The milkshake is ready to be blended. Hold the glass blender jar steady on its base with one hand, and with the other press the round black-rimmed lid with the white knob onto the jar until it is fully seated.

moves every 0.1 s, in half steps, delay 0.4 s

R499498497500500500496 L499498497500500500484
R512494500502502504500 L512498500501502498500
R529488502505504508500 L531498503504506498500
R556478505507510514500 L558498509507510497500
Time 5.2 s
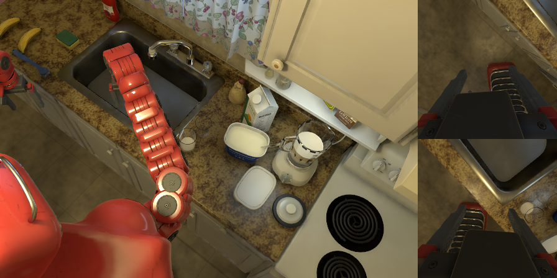C564 R442769416500600500599500514080e465704373 L358759405500600500599500514080e349697357

R579470506509514520500 L585498512510514495500
R601462505512518526500 L610498514513518491500
R619460500512520529500 L626496514515520491500
R628454497517522530500 L636494514516522489500
R632454487515524529500 L641492510516524489500
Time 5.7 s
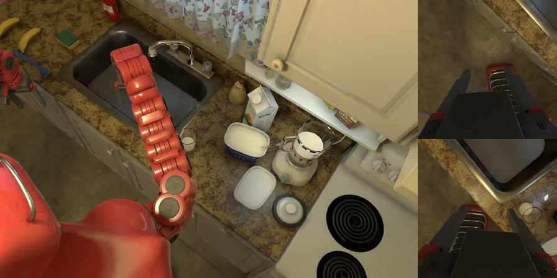C564 R449766418494600503599506510076e473706371 L366759406502600503600498509064e352698357

R630452479515526529500 L643490506518524487500
R630454472514526526500 L643488504518524487500
R628456463513526525500 L642486501519522486500
R627458458512528522500 L643486496519524486500
R627460451513528520500 L640484493519522486500
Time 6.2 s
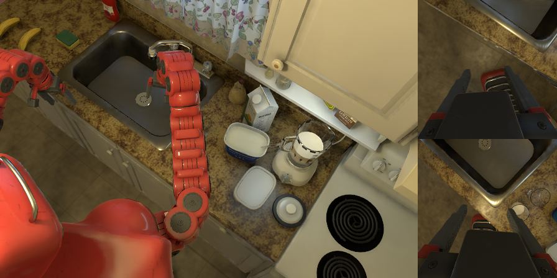C564 R474758417475596516597526496076e499709361 L393758410510599512599491493064e365701357

R626462445513528518500e564506444 L641480491520522484500e590554493
R624464440511526516500e591496411 L642478486521522485500e604570490
R623466434510526514500e584496409 L642478482520522484500e614576485
R624470430510526511500e578498405 L641480481520520484500e612560477
R623472427511526509500e568500408 L638480477520520484500e604548472
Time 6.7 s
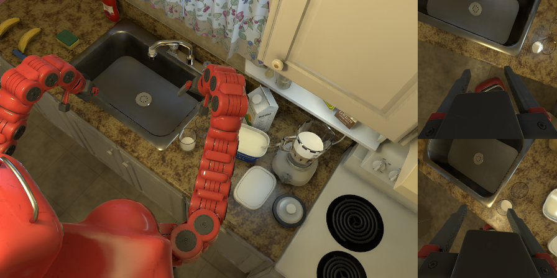C564 R501750409465589530589541481076e521710344 L422756410521595522596485476064e379704356

R621476426510528506500e563500410 L638476474521520485500e600536467
R622480424509528504500e557502411 L637474472521520485500e596530464
R621484423509526501500e552504415 L636472469524520485500e593526462
R622486421510526499500e547506419 L636472466524520485500e596530457
R623490422509526497500e543504418 L635470463524518485500e601530453
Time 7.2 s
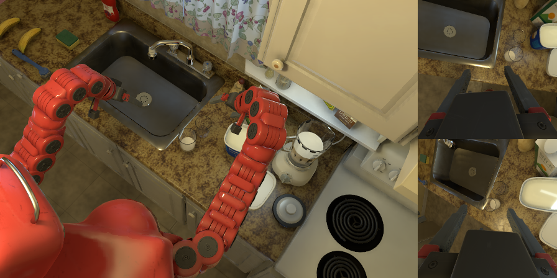C564 R527744396465583543580550468076e536710325 L451752407535589531589479459064e401716352

R626494422510526495500e537494412 L635470460524518485500e605534451
R629498426511526490500e535496416 L634472458524518485500e602534452
R629502426512526489500e530504424 L633470455525518483500e595534452
R631504432514526485500e527516436 L632468454527518484500e583528451
R635510434514526483500e525524442 L630472453527518484500
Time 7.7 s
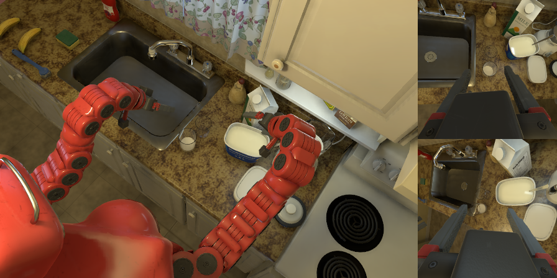C564 R553742381475580555574552457076e546711308 L480746401548579538580478444064e421721344

R638516441513526480500e523528453 L632470449527518484500
R639520447515526476500 L632470447528518482500
R642526456517526473500 L630470446530518483500e557518456
R641532465518524471500 L628470445531518482500e558522458
R644536476519522467500e522562492 L628472442531518482500
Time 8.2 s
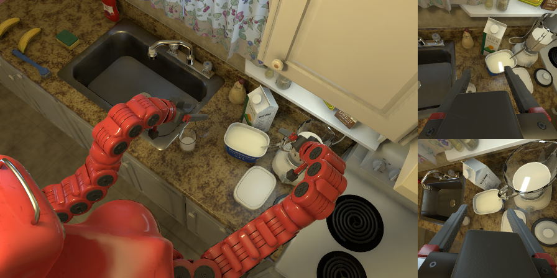C564 R580744368493576565570550449076e552714294 L507741392561566544569482430064e438726334

R641542488519520467500e519564503 L626474441532518483500
R630544498519520467500e521558504 L616476446531516484500
R613542506517516470500 L603478450529514485500
R590532508515514474500 L582482458523512486500
R568524508511510479500 L562486466519510489500
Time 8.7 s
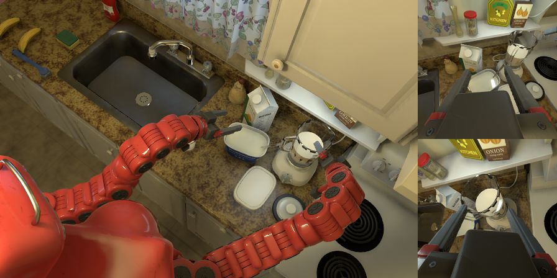C564 R610751362518566573571543444076e557723289 L534735381573549547558490419064e449728326

R545516508508508484500 L538492477
R523508505
L504496493504502498500
hold
hold
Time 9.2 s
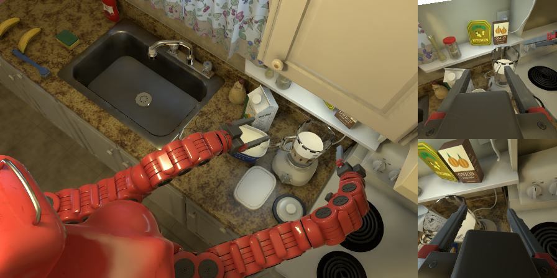C564 R628758363534555577573537442076e560730290 L552732374580536548551499414064e454729323

hold
hold
hold
R496496500
R494494498 L496496495
hold
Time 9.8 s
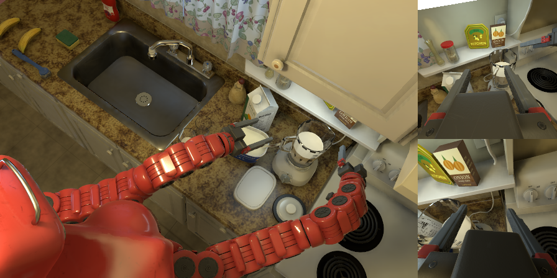C564 R630758364536553577573536441076e560731291 L553732373581534548551500414064e455729322

R495494497
hold
hold
R498496496
hold
R498502496 L498502496
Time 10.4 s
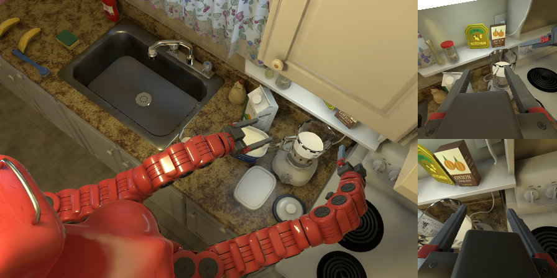C564 R629758364536553577573536441076e560731291 L552732373581534548551500414064e455729322

R498510496e504510498 L498512496e504512500
R497524498e503524499 L498524496e503526502
R497538498e503538499 L498538496e503540502
R497550498e503550499 L497550498e502550501
R498562496e502560501 L497562498e503560499
R498558496e503556499 L497558498e503556499
R497554498e503552499 L498554496e502552501
R497548498e503550499 L498548496e503548502
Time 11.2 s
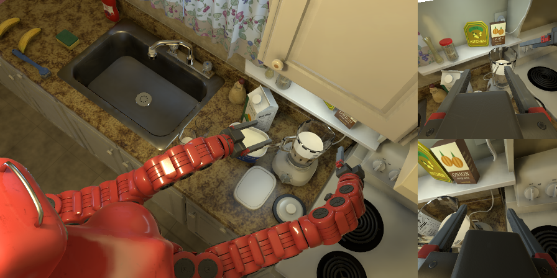C564 R629763364536553577573536441076e560737291 L552737373581534548551500414064e455735322

R497546498e503548499 L498548496e503548502
R498548496e503550499 L498550496e503550502
R498548496e504550500 L498548496e503548502
R498544496e503546499 L498544496e503544502
R497542498e503544499 L498542496e502542504
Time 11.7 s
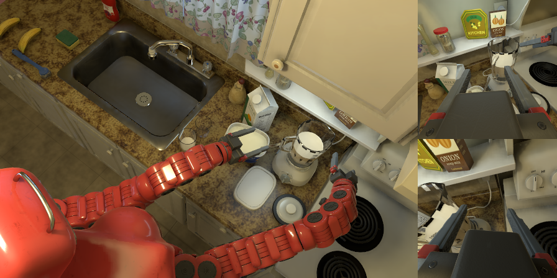C564 R629775364536553577573536441076e560749291 L552749373581534548551500414064e455747322

R497544498e503546499 L498546496e502546504
R497550498e503550499 L497550498e502550504
R498550499e504550500 L498550499e503550502
R498548499e504550500 L498548499e503550502
R497550498e504552500 L498550496e503550502
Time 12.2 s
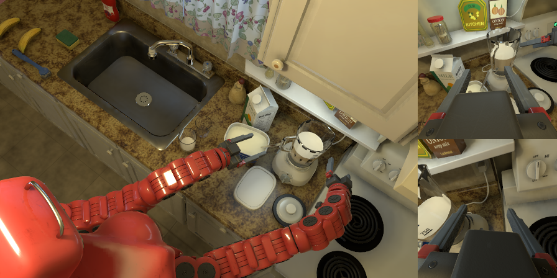C564 R629785364536553577573536441076e560759291 L552759373581534548551500414064e455757322

R497548498e503550499 L498548496e502548501
R497548498e503550499 L498548496e502548501
R498548496e503550499 L497548498e503550502
R498546496e503548499 L497548498e502548501
R499542497e503544499 L498544496e502544501
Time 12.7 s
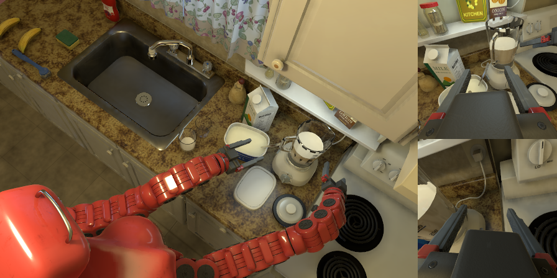C564 R629796364536553577573536441076e560770291 L552770373581534548550500414064e455768322

R498532499e506538499 L499534497e502536504
R498520499e504526500 L499520497
Re502512501
L497502498
hold
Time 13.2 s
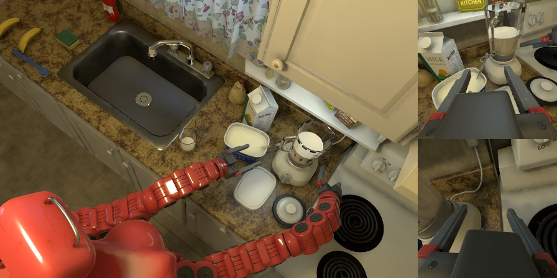C564 R629806364536553577573536441076e560779291 L552780373581534548551500414064e455777322

hold
hold
R502506508
R505516522499502502500
R512530544498504503500
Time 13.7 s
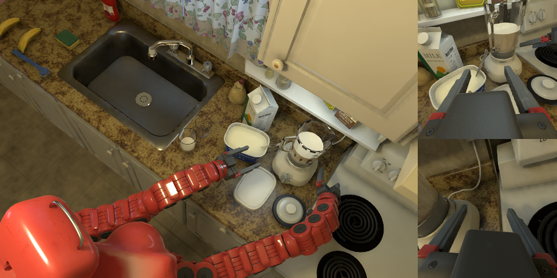C564 R629808364536553577573536441076e560781290 L552782373581534548550500414064e455779322

R517540559497506505500
R522540562498506503500
R518538557498506503500
R511530545498506503500
R506518535
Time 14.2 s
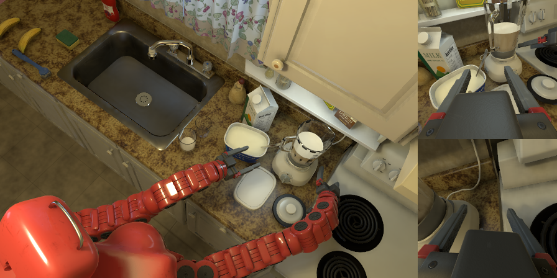C564 R631811368536554576572537441076e562779295 L552782373581534548551500414064e455779322

R499514523497504501500 L498496496
R495512518
R488512511
R485512505
R482512498e493502493
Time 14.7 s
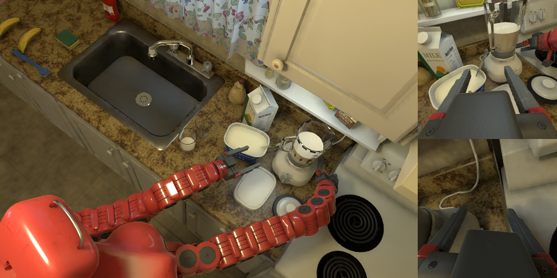C564 R634819379536556574569538438076e564776307 L552782373581534548550500414064e455779322

R478514498e494500491
Re494506494
R481514500
R487514501
hold
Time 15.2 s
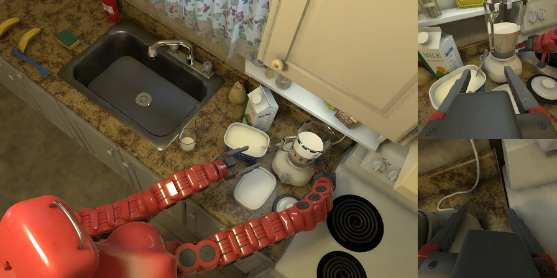C564 R633821380538556573567537436076e563775307 L553782373581534548551500414064e455779322

hold
R484512502 L508494505503498495494
R477512502 L522490514505498489488
R470512502 L541482524509498482500
R464512501 L555476533513500475494
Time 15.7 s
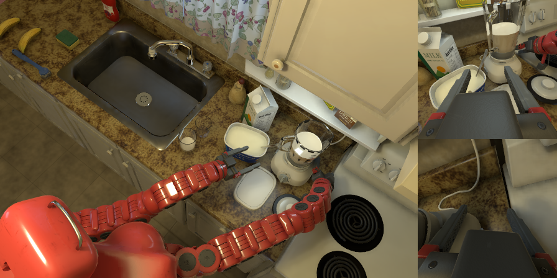C564 R632821380538556574567539437076e563776306 L552782373581534548551500414064e455779322

R462512500 L561470539517500470500
R461512498 L559472538517500470500
R462512500 L547476530513500475500
R464512501 L532478521512500481500
R468512501 L517484511
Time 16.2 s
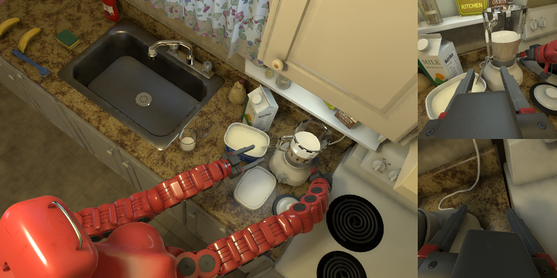C564 R629821380538556574566539436076e560775303 L560780377583524550551500414048e459778325

L507488504
hold
hold
hold
hold
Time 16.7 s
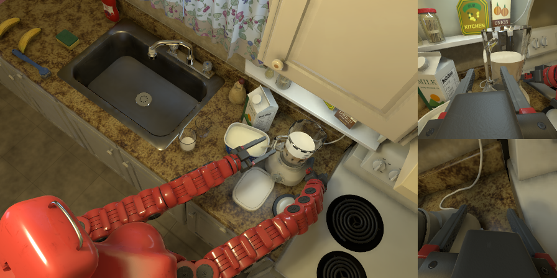C564 R625821379539555574566539436076e558774301 L568776383586508551551500414048e464778326

hold
R484512502 L503498502500500500496
R483512501 L508498505500500500488
R483510501 L511496509
R483508501 L510496511500498500491
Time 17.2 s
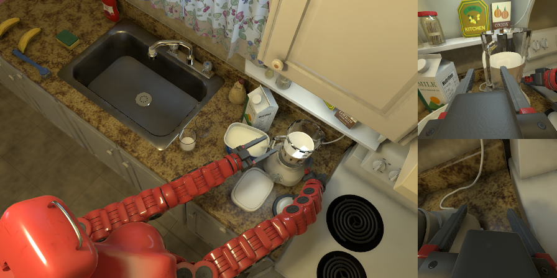C564 R625821379539555574566539436076e557774301 L568776383586507551551500414048e464778326

R494502498
R500496496 L500496500498500499472
R498490484492490497500
R492484471493486493500 L494498498500500500500
R483474449493478488500
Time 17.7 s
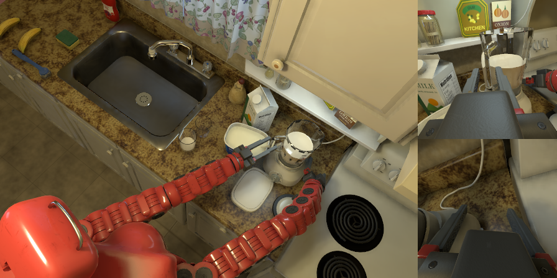C564 R624821379539555574566539436076e557774300 L570776384586507551551501414028e468772326

R476468430495472485491
R467466417495464482500
R460468410493460481483e498530422
R454470413496456481500 L496498495
R450474415496454481491e501554443
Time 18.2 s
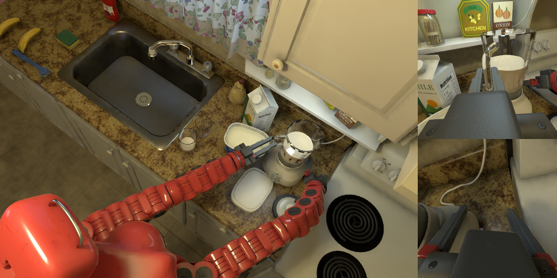C564 R623819375534557575573534441076e558774294 L571776385586507551551499414015e468771326

R446480418497454482500e504572460
R441488417496454481500e504564464
R435496416496454481500
R431496418497454482500
R431494418499454483500
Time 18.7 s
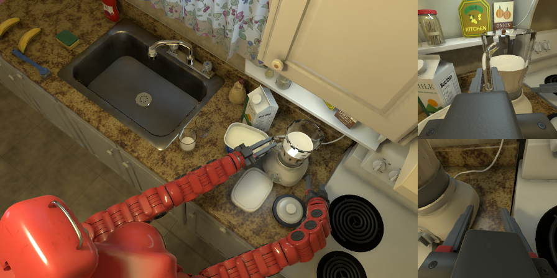C564 R616814360522556580589523460050e557779282 L570776385585507552552499415015e468772325

R434490417501454484500
R438490420500458486500
R444488428500464488500
R456490439501472491500
R466492452502478494500
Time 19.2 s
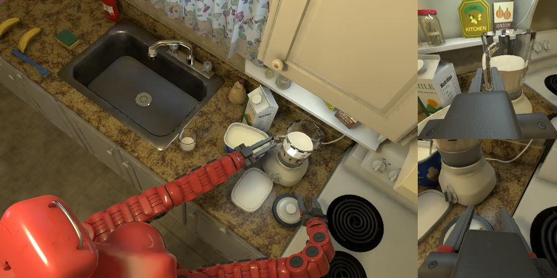C564 R603812342503556583599508491050e556790271 L570776385585507552552499415015e468772325

R479494470
R487496482501492498500
hold
hold
hold
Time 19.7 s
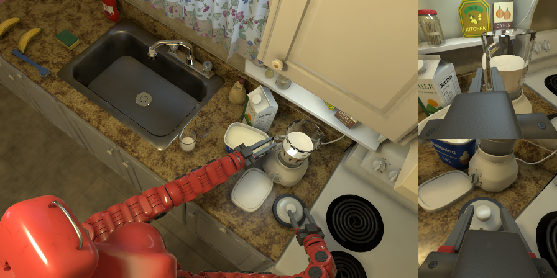C564 R594810330490556582599500512050e556789262 L570776385585507552552499415015e468772325

hold
hold
hold
R501498498 L496496495
hold
hold
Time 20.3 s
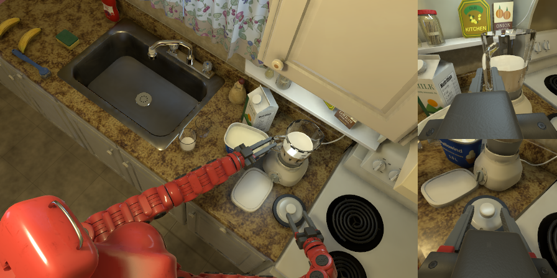C564 R593810328488555582599500514050e556789262 L570776385585507552552499414015e468772325

hold
R496504507
R495514518
R494528534
R495540542
R495542537
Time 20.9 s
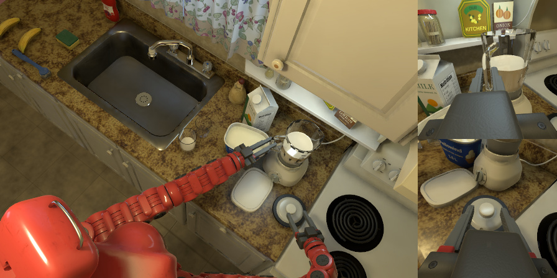C564 R593810329488555582599500514050e556789262 L570776385585507552552499415015e468773326

R495538530498500499497
R496532517
R495526511
R497516505
hold
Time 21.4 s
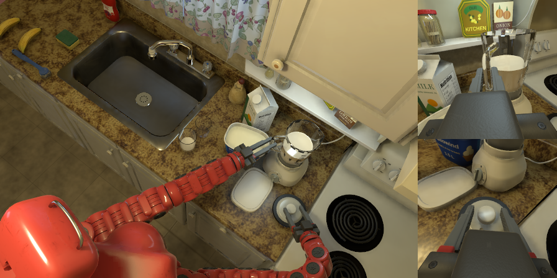C564 R593818336488556582599500514050e556795269 L570776385585507552552499414015e468772326

hold
R499498497500502500497
hold
R498498499500500500497
R498498499
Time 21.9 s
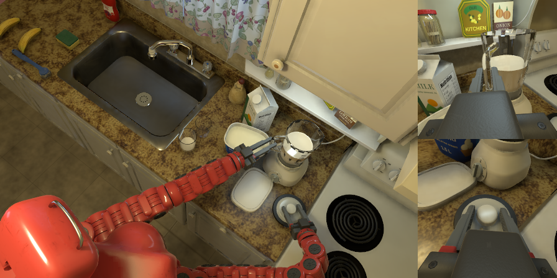C564 R592822338488556582599500514047e555798271 L570776385585507552552499415015e468773325

R498498499500500500497
hold
hold
hold
R498496499
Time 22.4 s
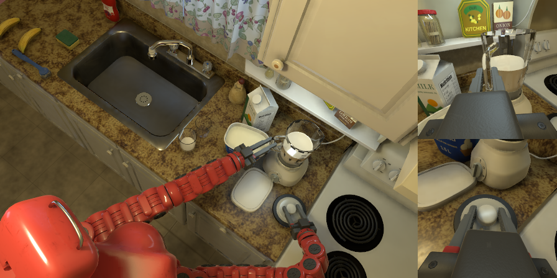C564 R592822338488556582599500514040e555798271 L570776385585507552552499414015e468772326

R498484499
R498466499
R498444496
R498430496501500498497e509446487
R498434496
R498446496
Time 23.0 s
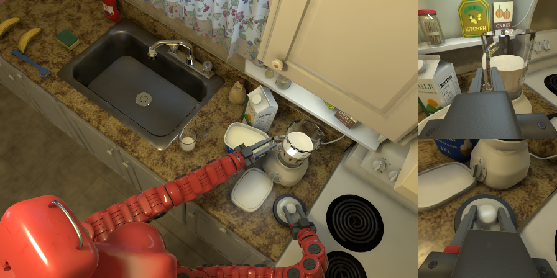C564 R592821338489556582599500514040e555797271 L571776385585507552552499414015e468772326

R498464496
R499480497502500501500
hold
hold
hold
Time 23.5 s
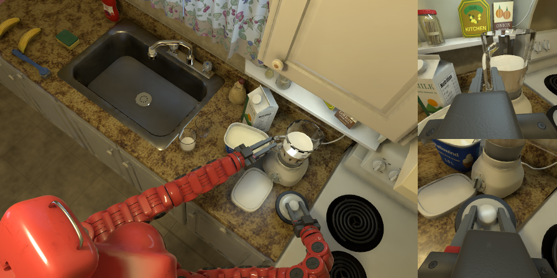C564 R592809338489556582599499514039e556788269 L570776385585507552552499415015e468772326

R497498498
hold
R497498498500500500497
hold
hold
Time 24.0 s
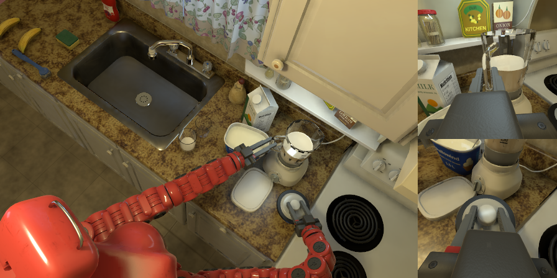C564 R592808338489556582599500514038e556788268 L570776385585507552552499414015e468772326

R499480497500502500500
R499462497500504500500
R501432498500508500500
R500410500500512500500
R502386501501514498500
R501372503501516498500
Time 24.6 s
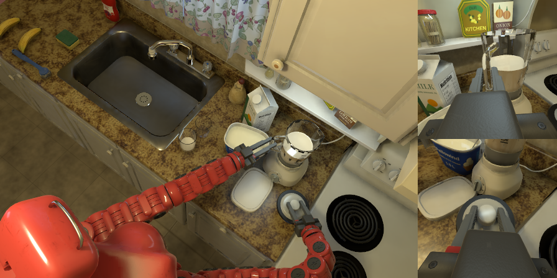C564 R592807338489556582599500513037e556786268 L570776385585507552552499414015e468772326

R502366504503518499500e496404483
R501366510502518501500
R502366516502518501500
R500368522500518500497
R501370536503518499500e501404520 Le503492502
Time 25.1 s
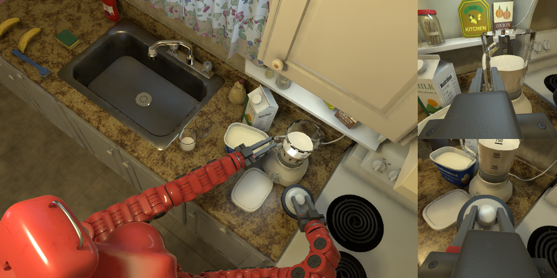C564 R593787338497556583600500504037e556773267 L570776385585507552552499415015e468772326

R500374548503518499500e506412539 Le503492499
R501386565503518499500e509426560
R499400583503518499500e504430576 Le504494498
R499424602503518499500e502448594
R499448613501518498500e493466603
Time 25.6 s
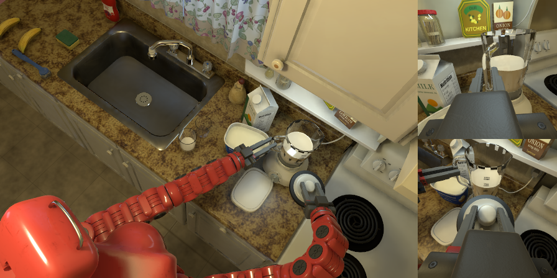C564 R594761343507556582600500492036e556751268 L570776385585507552552499415015e468772326

R499474620501518498500
R500494621501518498500e488502611 Le503498499
R501506610503518499500e489514607
R500514593503516499500
R498516570503512499500
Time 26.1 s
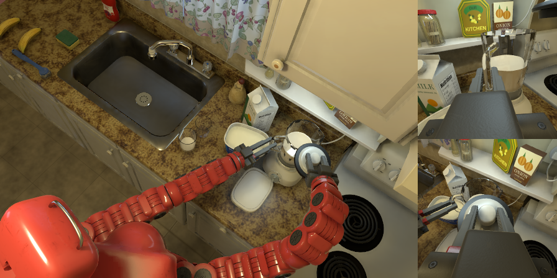C564 R594745362517556581598500479036e556740286 L570776385585507552552499415015e468773326

R499512549501508498500
R500506526
hold
hold
R497498498500500500507
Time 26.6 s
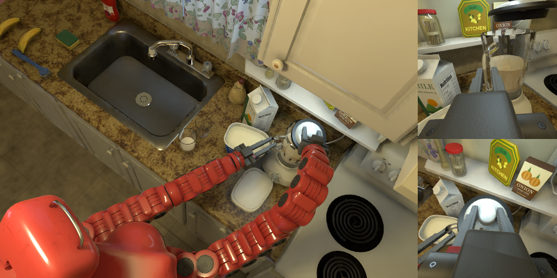C564 R594747383525555579595500470035e553743303 L570776385585507551552498414015e468773325

R497496498500500500507
R497496498500500500507
R498496499500500500507
R499496497500500500507
hold
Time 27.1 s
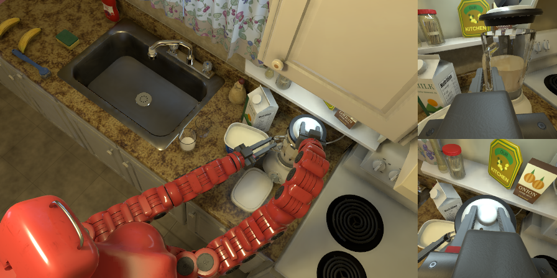C564 R594748386527555579595500468038e552743304 L570776385585507552552499414015e468773325

R498496496500500500507
hold
hold
R498498496500500500507
hold
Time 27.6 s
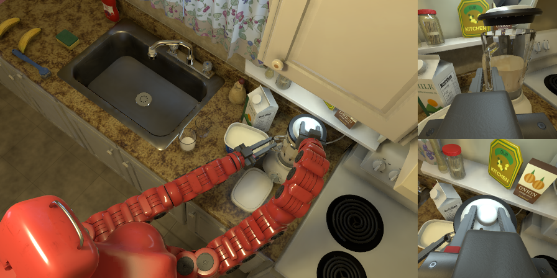C564 R595747386527555579595500468039e552743304 L570776385585507552552499414015e468773325

hold
hold
R498496496
hold
hold
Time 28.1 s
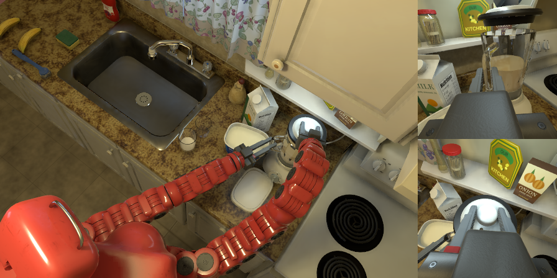C564 R595748386527556579595500468040e552743304 L570776385585507551552499414015e468773325

R497502498502500497500
R497506498502502494500
R497512498
R497514498
R498520496
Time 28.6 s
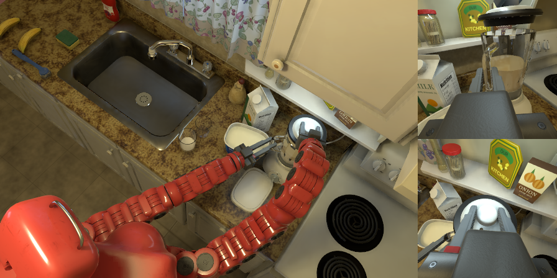C564 R594748386527556579595500468040e552743304 L570776385585507551552499414015e468773325

R499526497
R499528497
R499526497
R499520497
R500520496
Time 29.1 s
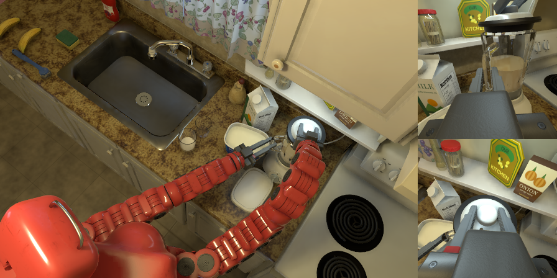C564 R594751386529555579594498467040e552750306 L570776385585507551552499414015e468773325

R500522496
R500524496
R502524497
R502522497493500503507
R500512496
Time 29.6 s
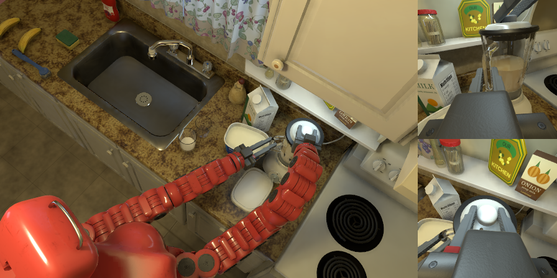C564 R594754386529553580595497468040e551754307 L570776385585507552552498415015e468774325

R500502496
R500494496
R499488494
R499486494
hold
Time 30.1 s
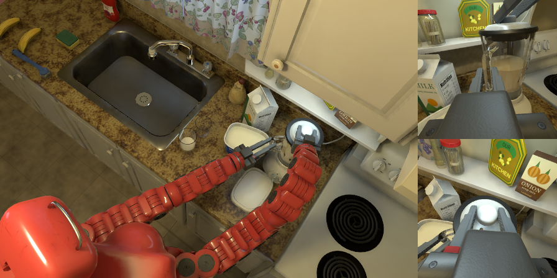C564 R594754386529552580595497468040e551755307 L570776385585507552552498414015e468773325

R496486495 L495498497
hold
hold
hold
hold
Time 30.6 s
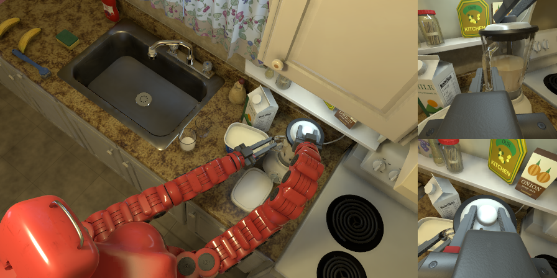C564 R595754386529555578594498467040e552751307 L571776385586507551551499414015e467773326

R496492495
hold
hold
R496494495500500500540 L495498497502500501525
R496494495500500500540
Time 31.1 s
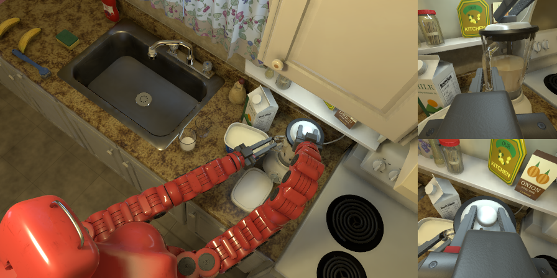C564 R594753386529555579595497467039e552751307 L571776385586507551551499414015e467773326

R496494495500500500540
R498496496500500500531
hold
hold
hold
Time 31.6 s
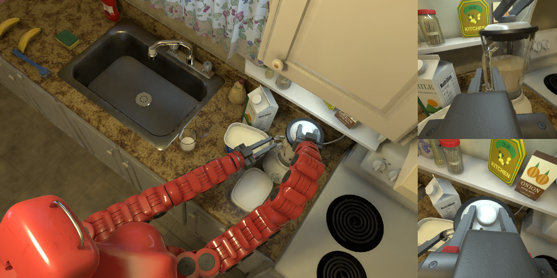C564 R594753386529555579595497467057e552751306 L570776385586507551551499414031e467773326

hold
R497488491
R491478480
R485470457 L491496492502500501515e494506501
R474466429e498492444 L478496483e480530506
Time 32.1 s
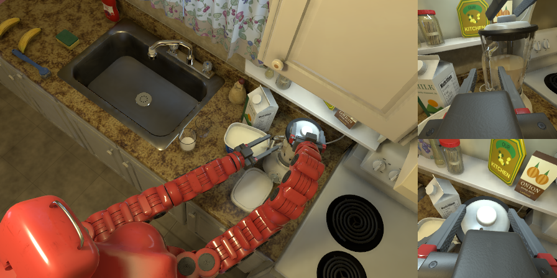C564 R594753386529555579595497467080e552751306 L570776385586507551551500414040e467773326

R466470405e494494425 L457494470502500501530e460554500
R460474389e495504416 L434494458e447574487
R457480385e496510417 L416490449499500497524e438576470
R460490389 L409486446
R464494401 L411484450
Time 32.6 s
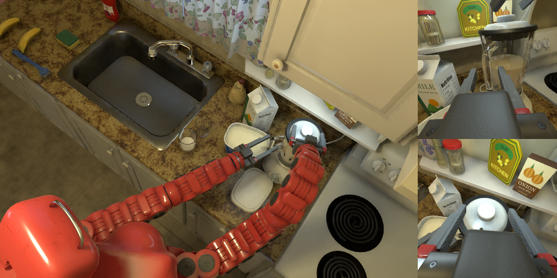C564 R592749378529554579594497467080e551749299 L569776384585508551551501414049e464777326

R471498420 L425484461e466538442
R477498440 L445488472e484528451
R485498464 L468496484e496520469
hold
hold
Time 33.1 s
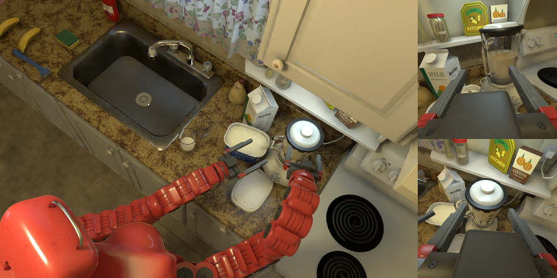C564 R585746359529554579594497467080e550751287 L555775374585508551552500414080e455789319

L498496496
hold
hold
hold
hold
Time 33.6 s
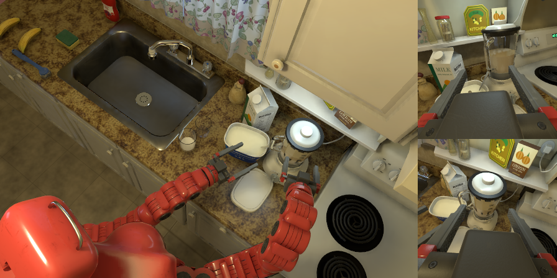C564 R582746351529555579594497467080e550751280 L548774371585507551552500414080e452793312

L499496497
hold
hold
hold
hold
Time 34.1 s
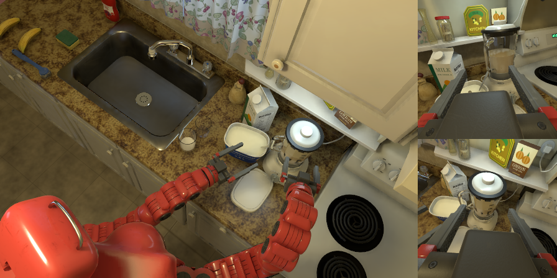C564 R582746351529555579595497467080e550751280 L548774371585507551552500414080e452793312

hold
hold
hold
hold
hold
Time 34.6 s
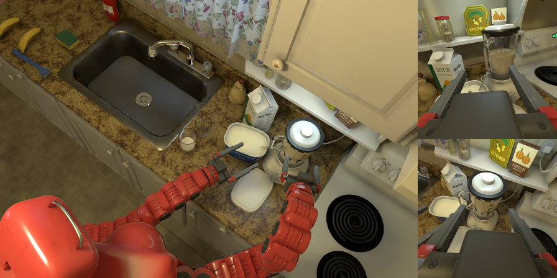C564 R582746351529555579595497467080e550751280 L548774371585507551552500414080e453793312

done
